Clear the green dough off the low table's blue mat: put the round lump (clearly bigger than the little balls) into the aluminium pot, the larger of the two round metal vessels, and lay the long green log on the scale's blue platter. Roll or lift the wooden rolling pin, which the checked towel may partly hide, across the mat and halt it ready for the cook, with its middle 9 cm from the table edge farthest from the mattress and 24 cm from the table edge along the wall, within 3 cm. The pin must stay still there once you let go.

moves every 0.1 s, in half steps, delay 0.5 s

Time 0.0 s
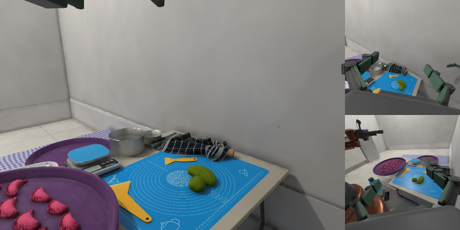C516 R598513365405525517515493599138e670494265 L478480350530513594595504469138e470477201

hold
R500504500 L500504500
R500512500e510506501 L500512500e503510501
R500524500e517514502 L500524500e508520502
R500538500e523524503 L500538500e511532503
R500550500498500501500e521534504 L500550500e518540504
R499560498e518540504 L500560500498500501500e526548506
R500564500e516542505 L500564500e531550506
R500562500e514544504 L501562502e532548508
R500558500e513544502 L500556500e526544506
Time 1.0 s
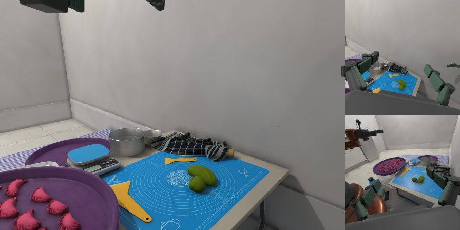C516 R598516365405525517515493599138e672496265 L478483350530513594595504469138e471480201

R500554500e513544502 L500554500e524544505
R502554499e513544502 L500552500e522542506
R502550499e513544502 L500552500499500498500e522540506
R500550500e513542502 L500552500e522540506
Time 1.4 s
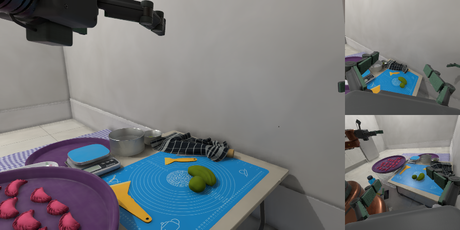C516 R598527365405525516515494599138e675503266 L478494350530514594595504469138e476488202

R500552500e512542505 L500552500e524540507
R499550498e512542505 L500550500e524540507
R500550500e512542505 L500550500e525540509
R500550500e512542505 L500550500e525540509
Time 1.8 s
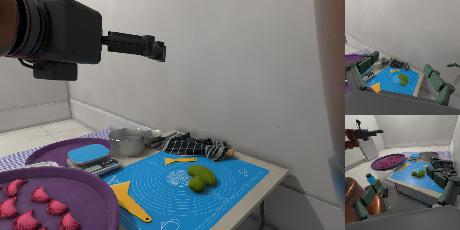C516 R598537365405525516515494599138e677511266 L478503350530514594595504469138e480495203

R500552500e512542505 L500552500e528540509
R500550500e514540504 L500550500e526540510
R500552500e512540505 L500550500e529540511
R500548500e512538505 L500548500e527538512
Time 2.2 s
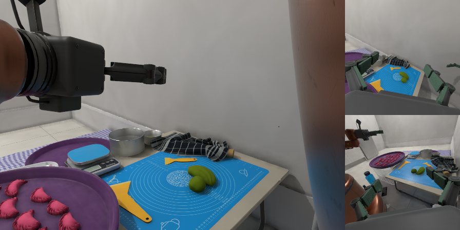C516 R598546365405525516515494599138e679518267 L478512350530515594595503469138e484502204

R500548500e515536506 L500548500e529538511
R500544500e517534506 L500544500502500499500e527536512
R500538500e519532505 L500538500e526534510
R500526500502500499500e519524505 L500528500503500501500e524528510
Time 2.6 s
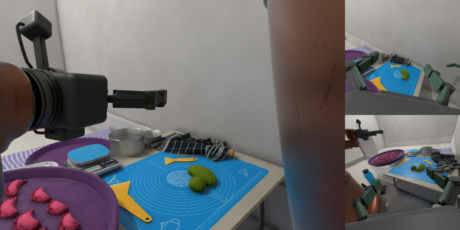C516 R598555365405525516515494599138e681525268 L478521350530515594595503469138e489509206

Re516510505 Le518520508
hold
hold
hold
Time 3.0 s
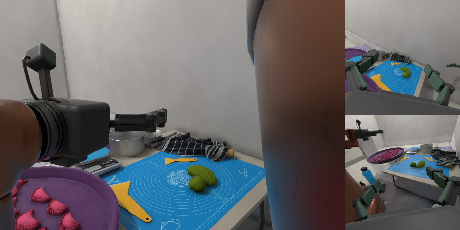C516 R598563365405525516515494599138e684531269 L478530350530514594595503469138e494515208

hold
hold
L512514514492502502460
L525528529484502504460
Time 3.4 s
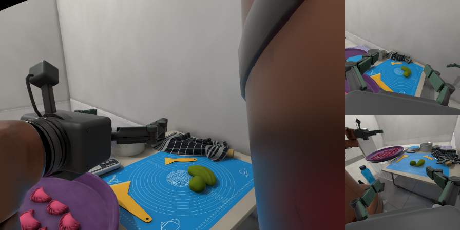C516 R598565365405525517515493599138e686532269 L478532350530513594595504469138e496518209

L539542545474504507460
L547550552471504509460
L553552555469506510460e343506546
L554552557468506513461e382542572
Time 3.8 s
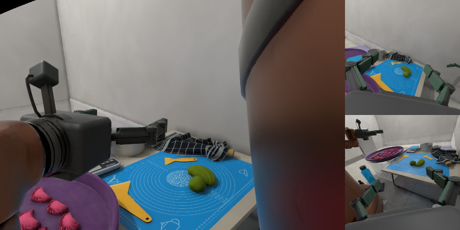C516 R598565365405525517515493599138e686532269 L478532350530513594595504469138e495518209

L554554559466506512500
L552560565462504514500
L555566570458504514500
L557570574456504515500
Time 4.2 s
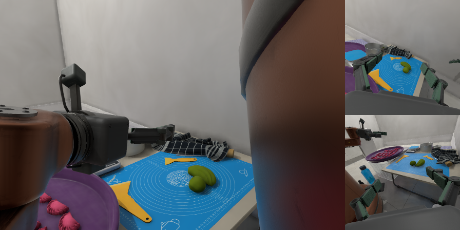C516 R598565365405525517515493599138e686532269 L485540357532528591594503466113e473518213

L561570576454504516500
L562574575456504515500
L561578573458504514500
L555588566465504511500e527548643
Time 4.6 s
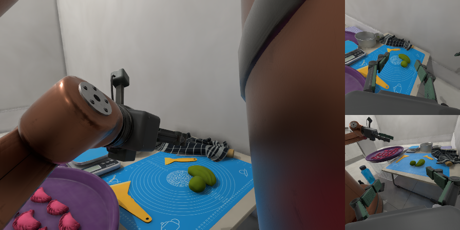C516 R598565365405525517515493599138e686532269 L494548367532545583593503462081e466529225

L546592559475504509500e530530603
L533582543485504506500e526516554
L518566529e516510525
L508538514
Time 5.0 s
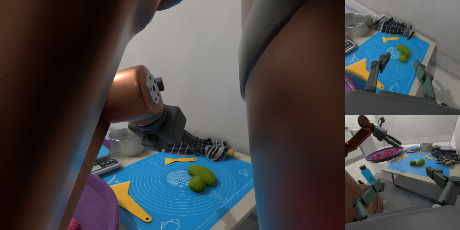C516 R598565365405525517515493599138e686532269 L506562381528569566591501460078e469552263

L503518505
L503504501
hold
hold
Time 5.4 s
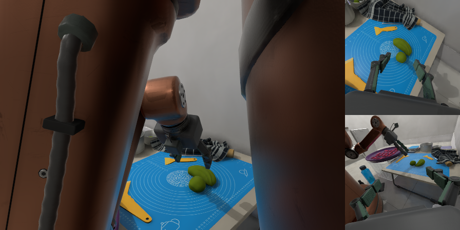C516 R598565365405525517515493599138e686532269 L514577391525580555591500458078e473556277

L503516505
L504534511
L509556520
L510564522
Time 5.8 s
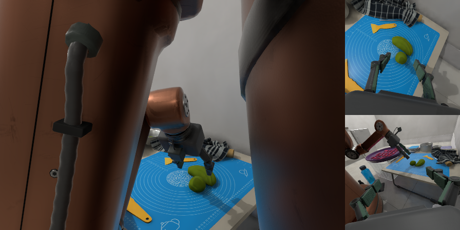C516 R598565365405525517515493599138e686532269 L515581393526580555590500457078e474557277

L510562522
L508552518
L506542515
L506534510
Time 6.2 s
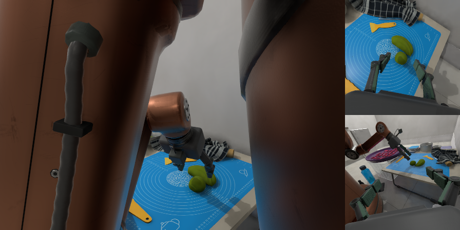C516 R598565365405525517515493599138e686532269 L515585394526580554590500457078e474557277

L504522507
hold
hold
hold
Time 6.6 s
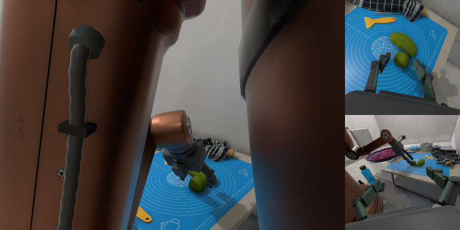C516 R598565365405525517515493599138e686532269 L517596398526580554590500457078e476557279

L500500500500500500460
hold
hold
hold
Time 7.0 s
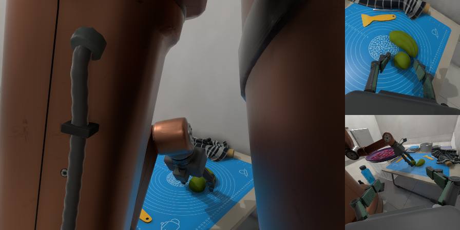C516 R598565365405525517515493599138e686532269 L517599399526580555590500457079e476558279

hold
hold
hold
hold
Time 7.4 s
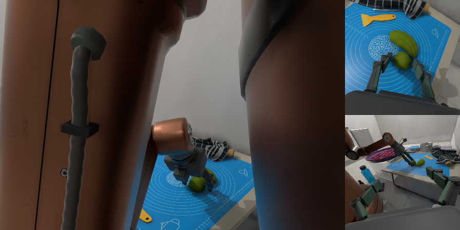C516 R598565365405525517515493599138e686532269 L517599399526580555590500457068e476558279

L499500498500500500497
hold
L500500500500500500490
hold
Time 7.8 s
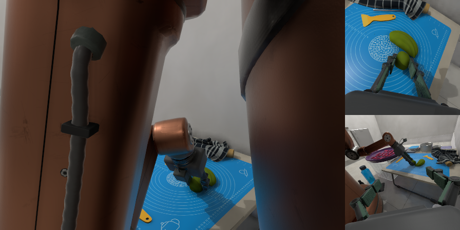C516 R598565365405525517515493599138e686532269 L517599399526580555590500457039e476558279

L500500500499500498504
Le508500498
hold
hold
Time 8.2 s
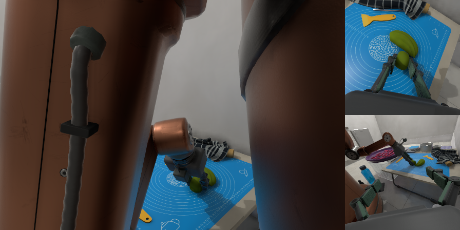C516 R598565365405525517515493599138e686532269 L517599399526580555590500457035e476558279

L500498500500500500497
hold
hold
hold
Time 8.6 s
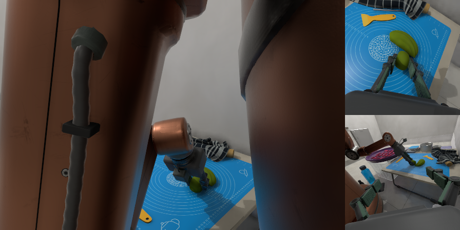C516 R598565365405525517515493599138e686532269 L517599399526580554590500457039e476558279

L500480500
L500460500
L497432504501496502500
L491416509501494502500
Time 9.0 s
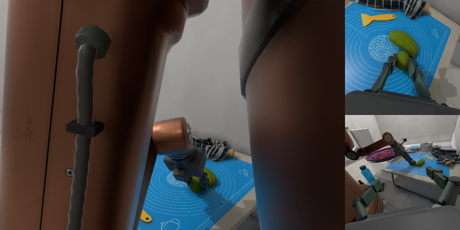C516 R598565365405525517515493599138e686532269 L517599399526580554590499457037e477558279

L483410519500486500500
L474414528500482500500
L476430527500480500500e516506541
L479448523500484500500e517506534
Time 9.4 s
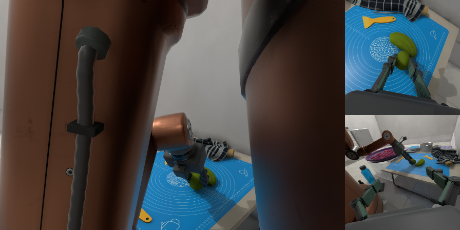C516 R598565365405525517515493599138e686532269 L517593399526580554591500458036e477558280

L488472511500490500500
hold
L498496501
hold
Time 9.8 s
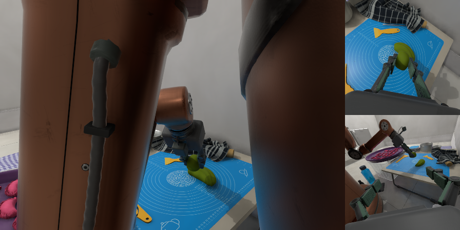C516 R598565365405525517515493599138e686532269 L514578403520580557594500466036e478558287

hold
L484498516500496500500
L466496533498490501500
L441494558497484499500
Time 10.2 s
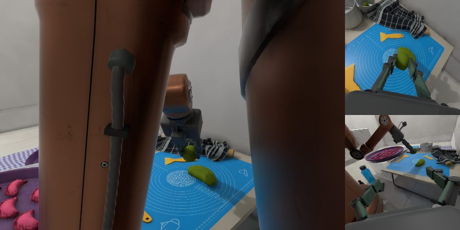C516 R598565365405525517515493599138e686532269 L512575404518580558595500470036e479559289

L425492574496480500500
L412490585496478500500e465486581
L408490590496476500500e430470587
L405490589496476500500e401454589
L406488591496476500500e388440587
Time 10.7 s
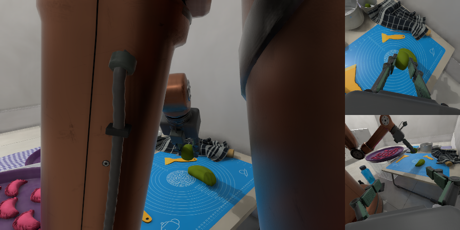C516 R598565365405525517515493599138e686532269 L509575408516580558596500474036e478559294

L405488589496476500500e403436584
L404488590498476501500e418434582
L404490590498476501500e430432580
L406490591497476499500e442430580
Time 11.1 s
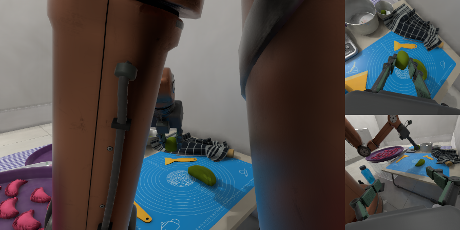C516 R598565365405525517515493599138e686532269 L494573423509582557599499486036e468554309

L406488591496474500500e449424581
L407490588496476500500e458422581
L407498588497476502500e470424578
L414514584497480499500e482428574
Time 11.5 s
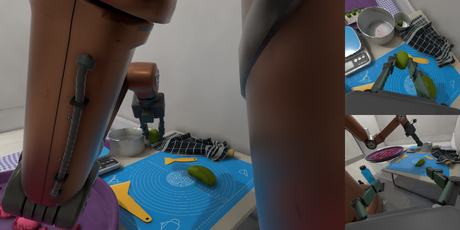C516 R598565365405525517515493599138e686532269 L478572439500583555600499501036e453543324

L433542574498484501500e503452563
L455570559500490500500e514470550
L475592541e520486537
L485596531
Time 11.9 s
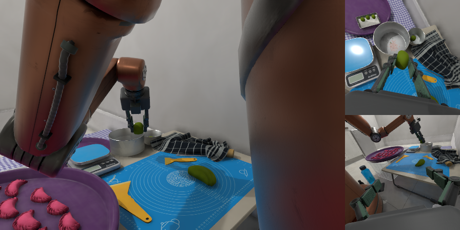C516 R598565365405525517515493599138e686532269 L461571455492585552599500516036e445529338

L494584522
L498570517
L502556512
L501542511e512494518
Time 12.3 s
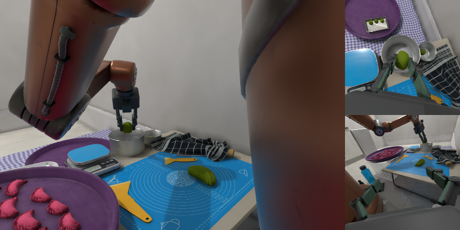C516 R598566365405525517515493599138e686532269 L450579467487586549597500525036e447522349

L503526505e503492514
hold
L502502499500500500500
hold
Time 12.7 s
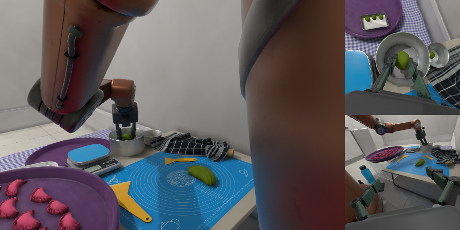C516 R598565365405525517515493599138e686532269 L448592471487586550597500526036e451522352

hold
L500498500500500500527
hold
hold
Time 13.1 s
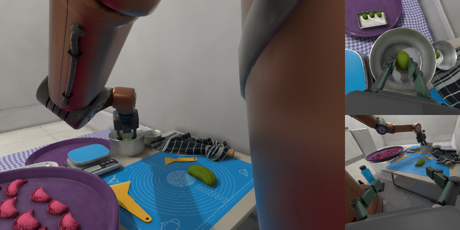C516 R598565365405525517515493599138e686532269 L448597473487586550597500525036e452521354

hold
hold
hold
hold
hold
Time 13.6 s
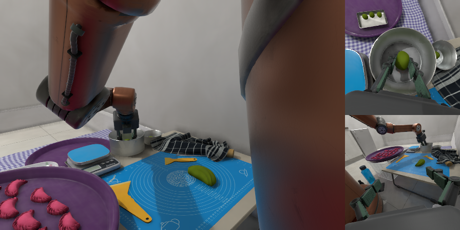C516 R598565365405525517515493599138e686532269 L448597473487586550597500525044e452521354

L502478495
L504454486
L504424479
L508406473
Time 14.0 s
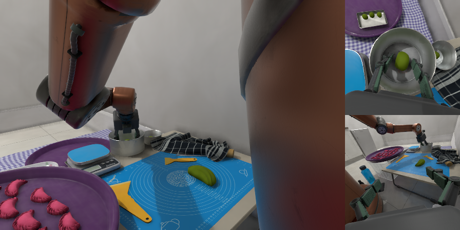C516 R598565365405525517515493599138e686532269 L448597473487586550597500525063e452521354

L514392467
L523388460500498500500
L546406447500494500500e465494469
L571434435501490502500
L594466427503486501500
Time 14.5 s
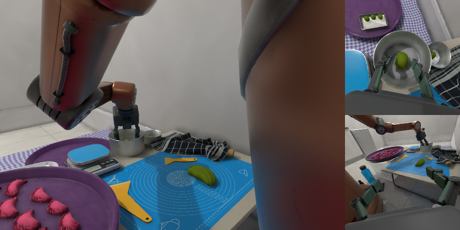C516 R598565365405525517515493599138e686532269 L449591471487585550597500526063e448520352

L604486424503482501500
L610496423503482501500e514524488
L613500423503482501500e507502505
L613500423504482503500e506488519
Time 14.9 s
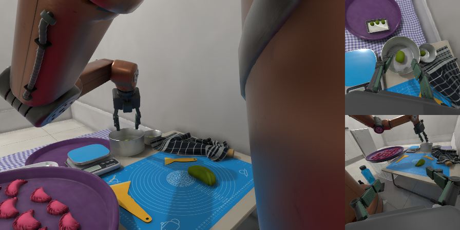C516 R598565365405525517515493599138e686532269 L454571463485585551596500527063e439518345

L613500423504482503500e509478532
L610502423504482503500e516474546
L610500423503482501500e525468557
L610502423501482502500e535468567
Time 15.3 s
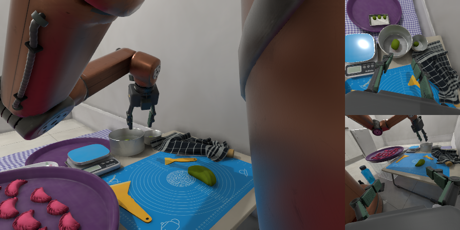C516 R598565365405525517515493599138e686532269 L472568450480583551593500537063e440522342

L610502423501482502500e550468573
L610500423501482502500e564470579
L610500423504482503500e577470581
L610502423504482503500e591472582
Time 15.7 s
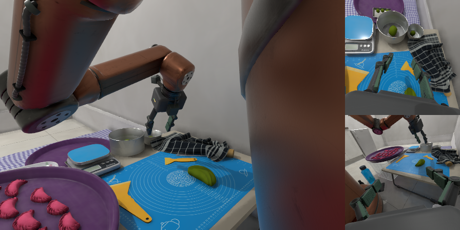C516 R598565365405525517515493599138e686532269 L491568437473581552589500546063e442518348

L607508425504482503500e602474576
L590532440501484502500e599484559
L567558460501486502500e586492544
L534570483e557492528
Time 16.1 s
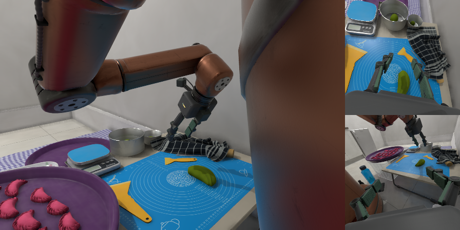C516 R598565365405525517515493599138e686532269 L510568423467580550583500555063e452513361

L511560499e529488518
L498536505e508486510
hold
hold
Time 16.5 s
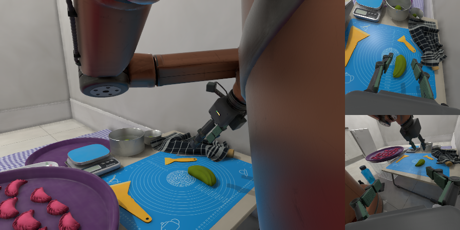C516 R598565365405525517515493599138e686532269 L526570412461578549578499563063e465510370

hold
hold
L496516505500500500522e503494505
L491534509e508488510
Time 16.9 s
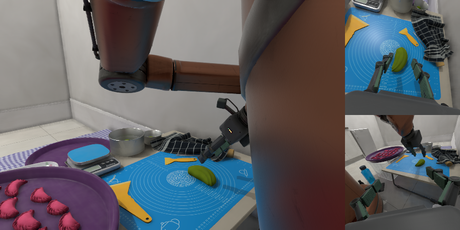C516 R598565365405525517515493599138e686532269 L530581410458577548575500566063e472508374

L485552515e512480514
L485560518e516476516
L483558519e518478515
L485552515499498498500e512492509
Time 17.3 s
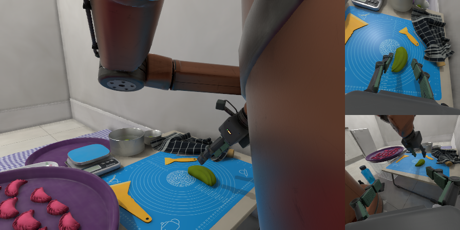C516 R598565365405525517515493599138e686532269 L530581411459578547576500565063e472508374

L489542513
L491532509
L494520506
hold
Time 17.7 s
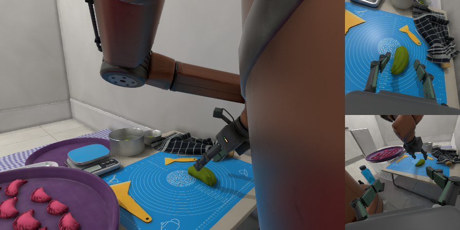C516 R598565365405525517515493599138e686532269 L527590413458577548575500566085e475504377

hold
L500500500
hold
L500500500500500500460
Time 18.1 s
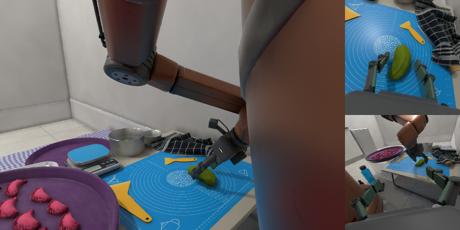C516 R598565365405525517515493599138e686532269 L525598416458578547575500566085e476505377

L500500500500500500460
L500500500500500500460
L500500500500500500460
L499498498500500500466
hold
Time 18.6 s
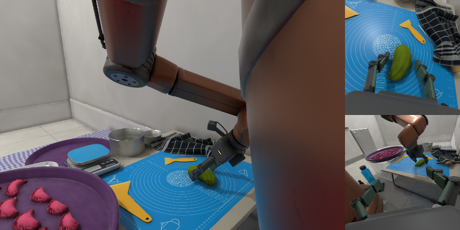C516 R598565365405525517515493599138e686532269 L525599416459578547575500566085e476505377

hold
L500500500
hold
hold
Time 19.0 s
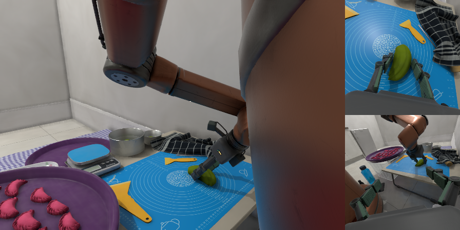C516 R598565365405525517515493599138e686532269 L525599416459578547575500566056e476505377

hold
hold
L500480500
L500460500
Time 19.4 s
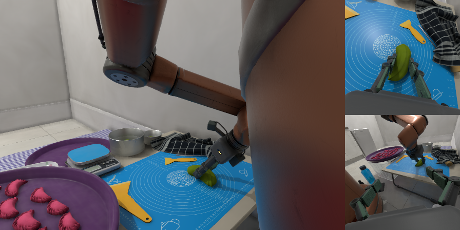C516 R598565365405525517515493599138e686532269 L525599416458578547575500566040e476505377

L495430503502504499500
L489414504500506500500
L476408506500512500500
L466414510501518502500e443430504
L465430511501520502500
L470450508501516502500
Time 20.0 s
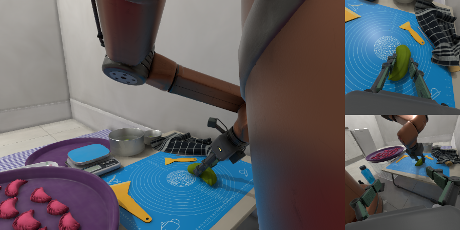C516 R598565365405525517515493599138e686532269 L525593416459578547575500566040e474503378

L484472504
L494486501500504500500
L498494501
hold
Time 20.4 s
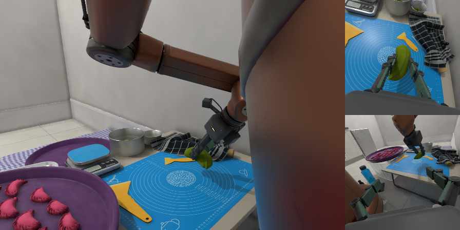C516 R598565365405525517515493599138e686532269 L520578417464578551581500558040e464491378

hold
L478498505
L451496511500498500500
L415492520
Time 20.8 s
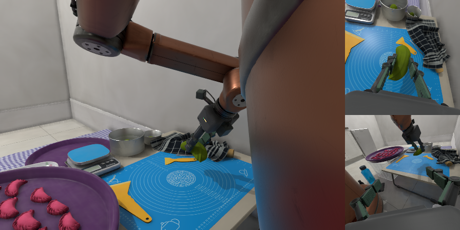C516 R598565365405525517515493599138e686532269 L518575418466578553584500555040e461488378

L391490526500496500500e421462464
L377490530500496500500e414456456
L371490531500496500500e415454451
L368490530500496500500e421456448
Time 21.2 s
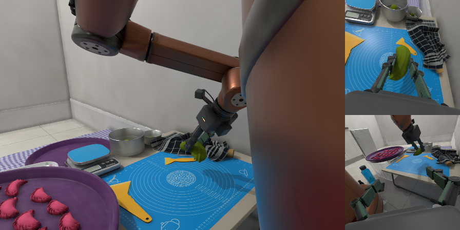C516 R598565365405525517515493599138e686532269 L515575419466578553584500555039e458487377

L368490530500496500500e427456447
L368490530500496500500e436460446
L369488532500496500500e439462445
L369488532500496500500e447464447
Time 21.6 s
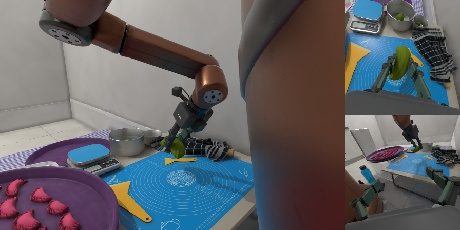C516 R598565365405525517515493599138e686532269 L495573424465578552582500557039e444480370

L369488532500496500500e454466450
L369490532501496502500e458468453
L368488530500496500500e464472456
L369490532500496500500e469476460
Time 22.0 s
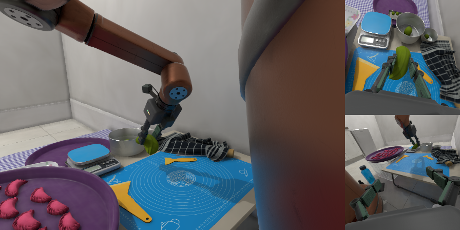C516 R598565365405525517515493599138e686532269 L475572429463578551581500559039e434475363

L369490532e473480464
L372500530503496501500e481490474
L380514528e489502484
L407540522
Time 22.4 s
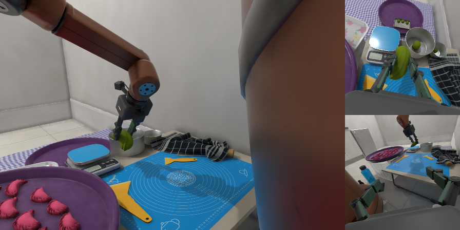C516 R598566365405525517515493599138e686532269 L449571435462578550579500561039e424468352

L437564514500498500500
L469572506
L488562502
L497546499
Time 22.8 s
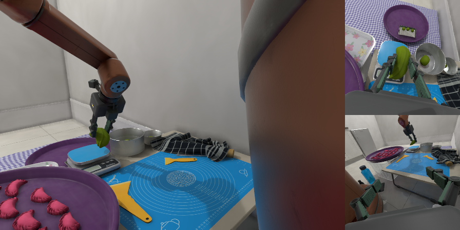C516 R598566365405525517515493599138e686532269 L429570440461578549578500562039e421465348

L502538499
L501524497
hold
hold
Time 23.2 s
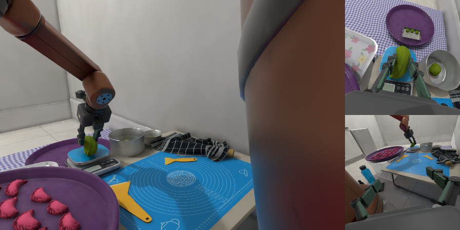C516 R598566365405525517515493599138e686532269 L418582443460578548577500563039e422472349

hold
L500502500500500500538
hold
hold
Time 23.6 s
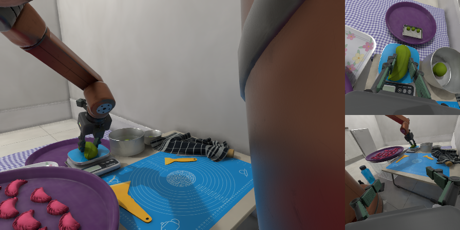C516 R598565365405525517515493599138e686532269 L418587443460578549577500563039e423475350

hold
hold
hold
hold
hold
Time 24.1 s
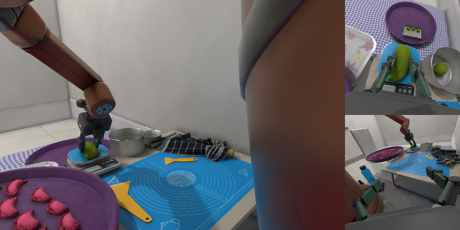C516 R598565365405525517515493599138e686532269 L418587443460578549578500563045e424476350

hold
hold
L505476493
L514454488
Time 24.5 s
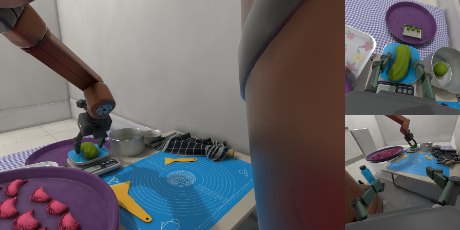C516 R598565365405525517515493599138e686532269 L418587443460578549577500563077e424476350

L529428482499500498500e483450482
L551422481498498497500e487448484
L580440487498494492500e499464503
L606464493497490490500e513490520
L626488501495490487500e529508539
L634494503497488486500e534516545
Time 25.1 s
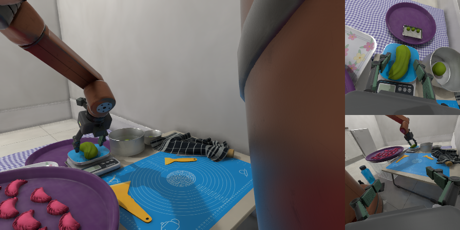C516 R598565365405525517515493599138e686532269 L420582441460578549578500563077e422471348

L633496504497488486500e539518549
L634500503496488484500e542522550
L633498504496490484500e546522550
R500498500 L634496503496490484500e551522550
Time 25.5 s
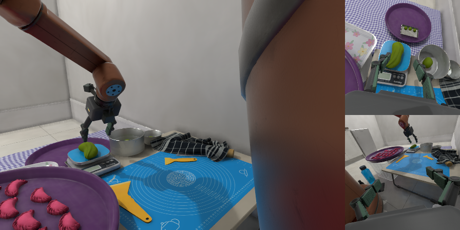C516 R598566365405525517515493599138e686532269 L434573439462580546575497566077e423468350

L633496504497490486500
L633498504497488486500
L633498504497488486500
L633498504496488484500
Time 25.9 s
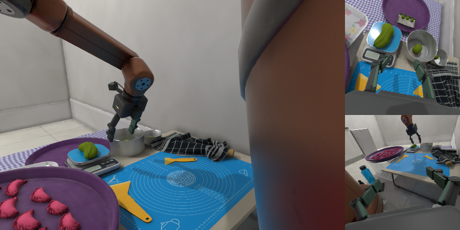C516 R598566365405525517515493599138e686532269 L454573440466584543570493571077e428470357

L633498504496488484500e571522550
L633496504496490484500
L633496504497490486500
L633496504497490486500
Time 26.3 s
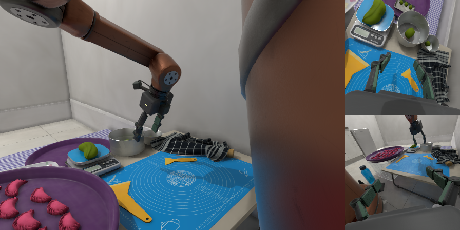C516 R598565365405525517515493599138e686532269 L477572440471587539565488575077e437474365

L633496504497488486500
L634498503496488484500
L633498504497488486500e588520531
L633500504498490485500e591516527
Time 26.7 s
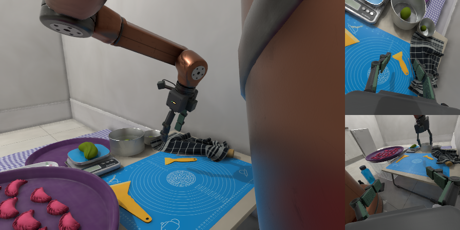C516 R598565365405525517515493599138e686532269 L503572441477591534557484581077e452480376

L629508506499490487500
L625520506498492488500
L614536507
L601546508499498494500
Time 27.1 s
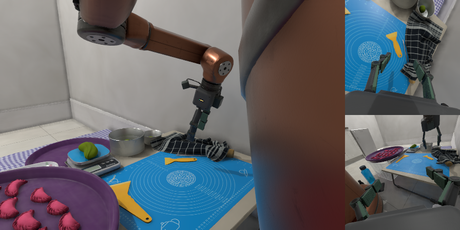C516 R598565365405525517515493599138e686532269 L527572442483594530549482585077e468484382

L576548508
L552540508
L528526505
hold
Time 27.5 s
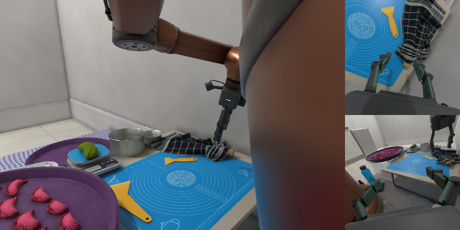C516 R598565365405525517515493599138e686532269 L546573443487595528543480588077e481487385

L503502501502500499500
hold
hold
L500522509502498499473
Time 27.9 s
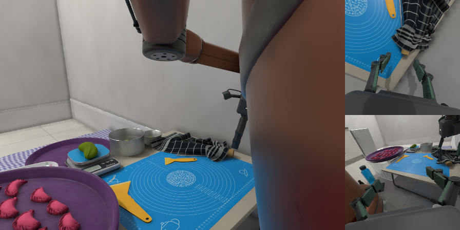C516 R598565365405525517515493599138e686532269 L561581444489596526542480589077e496493385

L502544520
L498562526500498500500
L492562527
L488554523
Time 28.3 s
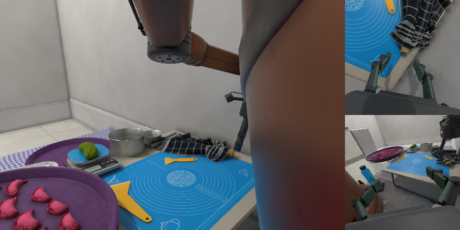C516 R598565365405525517515493599138e686532269 L563582444490596527542480588077e498493385

L486544517
L490528510
hold
hold
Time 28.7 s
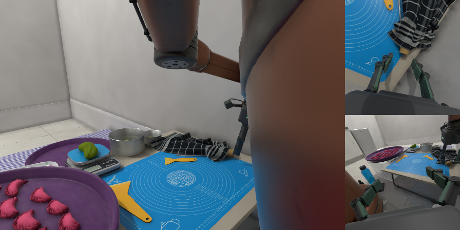C516 R598565365405525517515493599138e686532269 L563591448489596527541480589056e503498383

hold
L498498501500500500469
hold
hold
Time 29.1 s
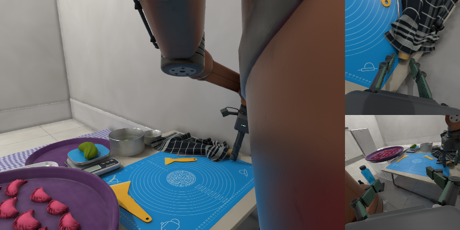C516 R598565365405525517515493599138e686532269 L561597450489596527541480589050e506501382

hold
hold
hold
hold
hold
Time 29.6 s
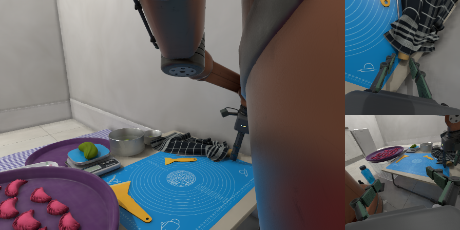C516 R598565365405525517515493599138e686532269 L561597451489596527541479589040e506501382

hold
hold
L509498491500506500500
L515498482500514500500
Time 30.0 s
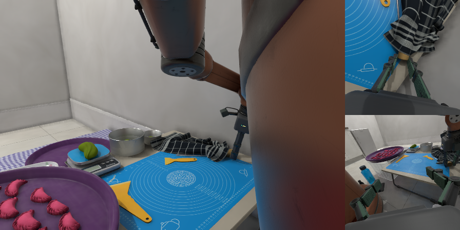C516 R598565365405525517515493599138e686532269 L561597451489596527541479589034e506501382

L526496472500522500500
L529496466500526500500
L532496459500526500500
L530498456500528500500
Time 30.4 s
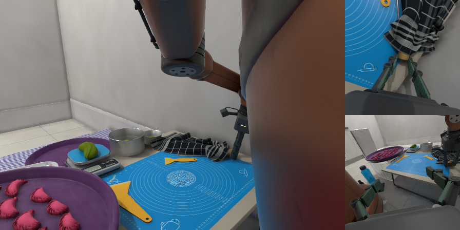C516 R598565365405525517515493599138e686532269 L561597451489596527541479589034e505501382

L529498449500528500500
L531498441500528500500
L533500436500526500500
L534502433500524500500
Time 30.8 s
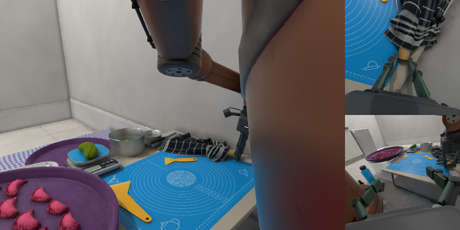C516 R598565365405525517515493599138e686532269 L565597446493596528552479583034e502501382

L530502440498518501500
L526500451498514501500
L514500472
L507500487
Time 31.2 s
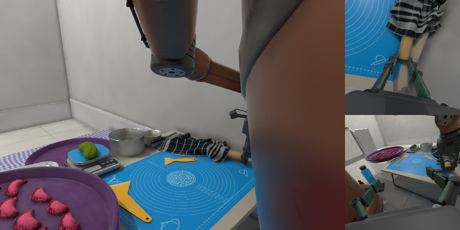C516 R598565365405525517515493599138e686532269 L571597437498596530565479573034e499501382

hold
hold
L502500499499500498523
hold
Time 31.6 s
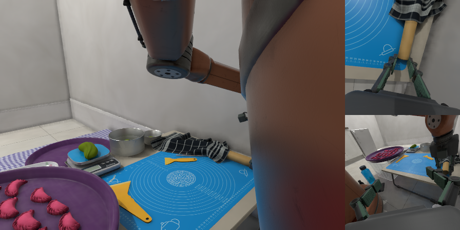C516 R598565365405525517515493599138e686532269 L575597427501596529573479565034e498502381

hold
L498498501
hold
hold
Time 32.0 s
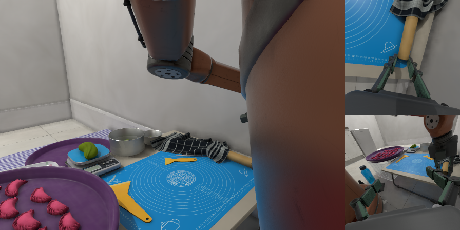C516 R598565365405525517515493599138e686532269 L576597426501596529573480565034e498502381

hold
hold
L492498507503498505500
L484494516509498511500
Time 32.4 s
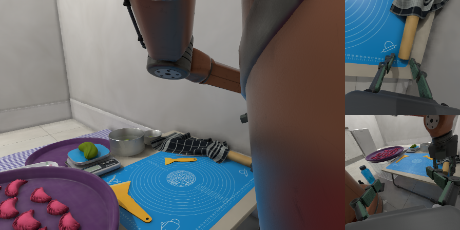C516 R598565365405525517515493599138e686532269 L576597426501596529573479565057e498502381

L474492531513496520500
L465490540516494525500
L457494547518492529500
L457498549519492530500
L458502548519492530500
L461506545517492527500
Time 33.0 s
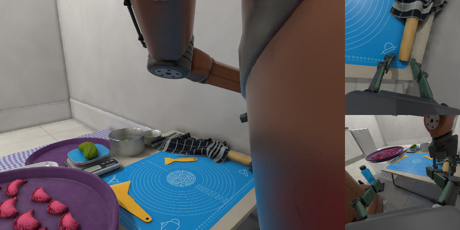C516 R598565365405525517515493599138e686532269 L575597427499595530573480565057e499502381

L469506535514494522500
L477504524511496516500
L487502514508498510500
hold
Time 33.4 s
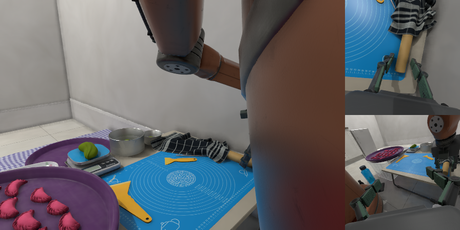C516 R598565365405525517515493599138e686532269 L567596436480589541573486566057e508499382

hold
hold
L502498499500500500462
hold
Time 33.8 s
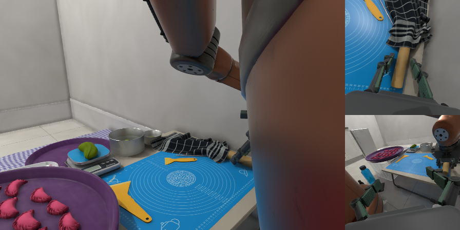C516 R598565365405525517515493599138e686532269 L563598441469583546573489568057e513500381

hold
hold
L499500498
hold
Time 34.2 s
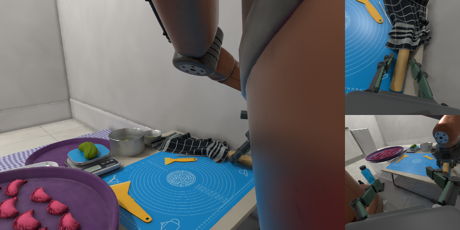C516 R598565365405525517515493599138e686532269 L562598442467582548572490568056e514500381

hold
hold
hold
hold
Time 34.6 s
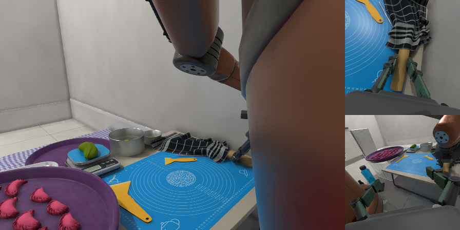C516 R598565365405525517515493599138e686532269 L562598442467582548572490568035e514500381

L512496480500506500500
L525492459500514500500
L535492435500524500500
L531490423500532500500e472484511
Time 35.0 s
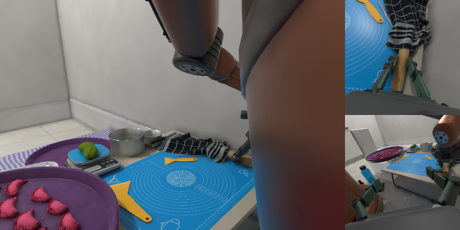C516 R598565365405525517515493599138e686532269 L562598442467582548572489568034e514500381

L520492413500540500500e459480513
L506492412500544500500
L489492415498546501500
L476490420498546501500
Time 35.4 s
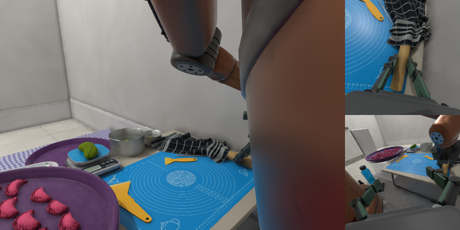C516 R598565365405525517515493599138e686532269 L565597436471581550577489563034e512499381

L465488425498546501500
L457486430501546502500e424462508
L448486435501546502500e421458505
L445488442501546502500e421456503
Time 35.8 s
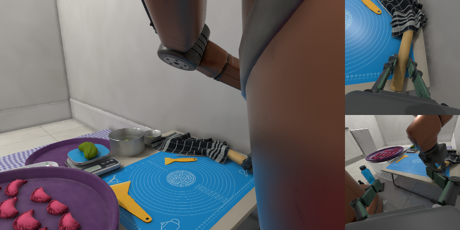C516 R598565365405525517515493599138e686532269 L567596421485581556591489541034e503496384

L449488453499546503500e424456499
L455492465499546503500e433456499
L461492476499546503500e441456496
L464494481502546503500e447456495
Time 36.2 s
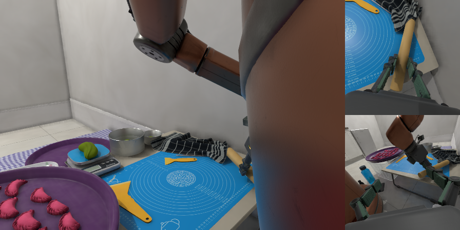C516 R598565365405525517515493599138e686532269 L560594409501581558598489513034e489490385

L467494482502546503500e450454493
L467494482502546503500
L467494482500546504500
L465496483500546504500e443464484
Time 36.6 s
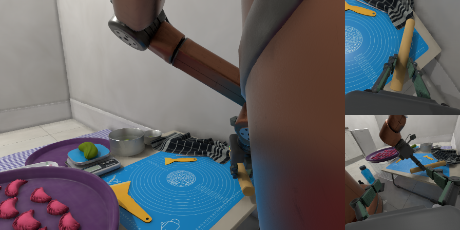C516 R598565365405525517515493599138e686532269 L553592402514581556599490489034e479484385

L467494482502548503500e431476474
L467498482502546503500e428486469
L470510483502540503500e434504468
L477526488501530502500e449520471
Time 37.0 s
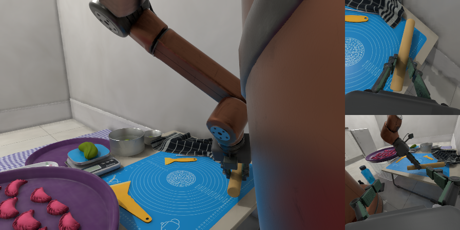C516 R598565365405525517515493599138e686532269 L546592399530581550591493458034e468474384

L484534493500518500500e467534477
L492532498e480536484
L497520499
hold
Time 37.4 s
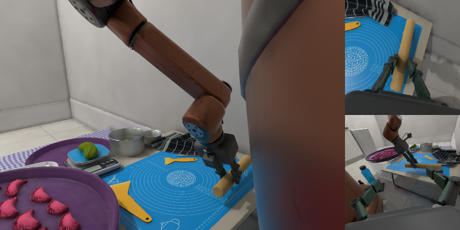C516 R598565365405525517515493599138e686532269 L540592396540582541576495435034e457471379

L500502500
hold
hold
L500500500500500500524
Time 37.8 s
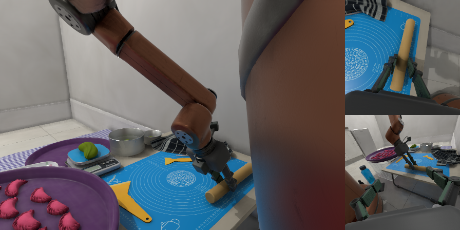C516 R598566365405525517515493599138e686532269 L539597395543582537570495429034e453477376

hold
hold
hold
hold
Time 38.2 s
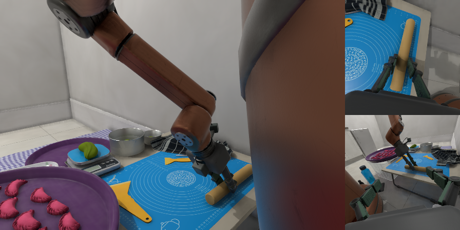C516 R598565365405525517515493599138e686532269 L539598395543582537570495429034e452477376

hold
hold
hold
L494478494e483488491
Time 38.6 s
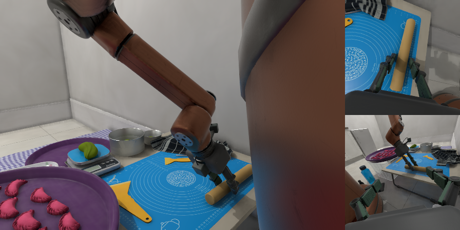C516 R598565365405525517515493599138e686532269 L539598395543582537570495429053e452477376

L488452491e463476479
L481420483e438464463
L478402480e429454455
L475390475e431436454
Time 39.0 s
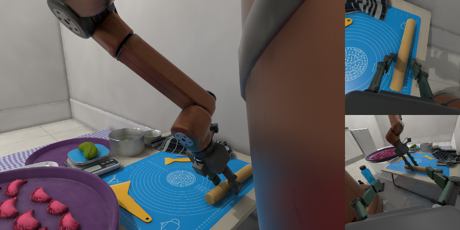C516 R598565365405525517515493599138e686532269 L539598395543582537570495429058e452477376

L473386476e444420458
L478400480
L484426484
L490458490
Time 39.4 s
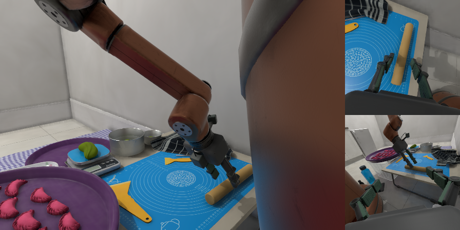C516 R598565365405525517515493599138e686532269 L536587393543582538570495429058e444472371

hold
L499494498
hold
hold
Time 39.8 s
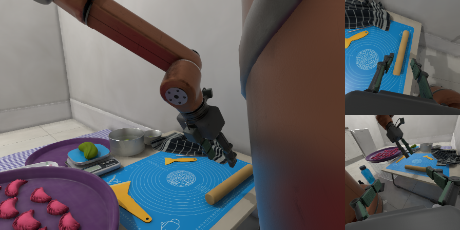C516 R598565365405525517515493599138e686532269 L532569389543582538570496429058e435459365

hold
hold
hold
hold
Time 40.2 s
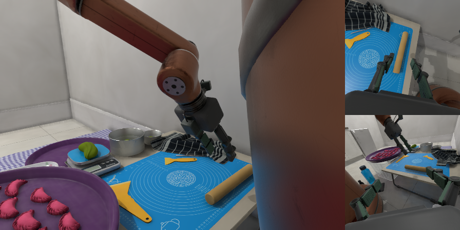C516 R598565365405525517515493599138e686532269 L531567389543582537570495429058e434458363

hold
hold
hold
hold
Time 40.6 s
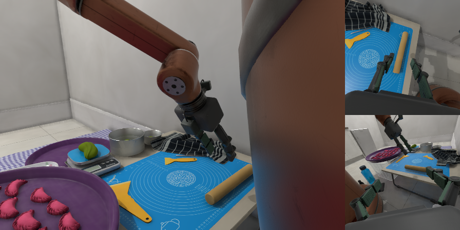C516 R598565365405525517515493599138e686532269 L531567389543582537570495429058e434457363

hold
hold
hold
hold
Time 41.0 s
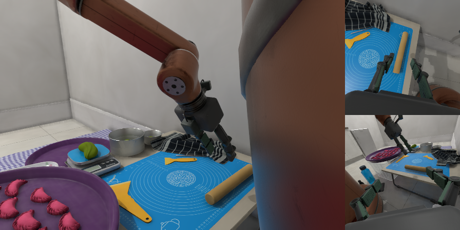C516 R598565365405525517515493599138e686532269 L531567389543582537570495429058e434457363

hold
hold
hold
hold
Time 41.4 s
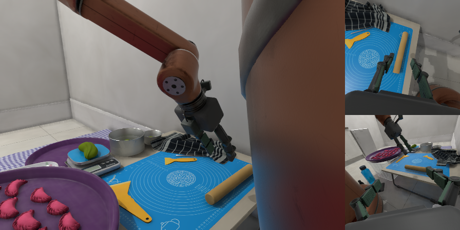C516 R598565365405525517515493599138e686532269 L531567389543582537570495429058e434457363

hold
hold
hold
hold
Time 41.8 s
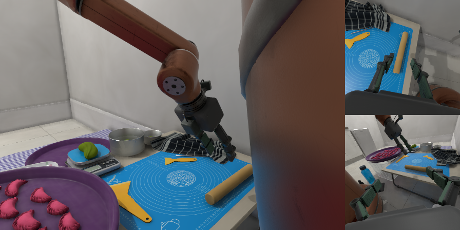C516 R598565365405525517515493599138e686532269 L531567389543582537570495429058e434457363

done
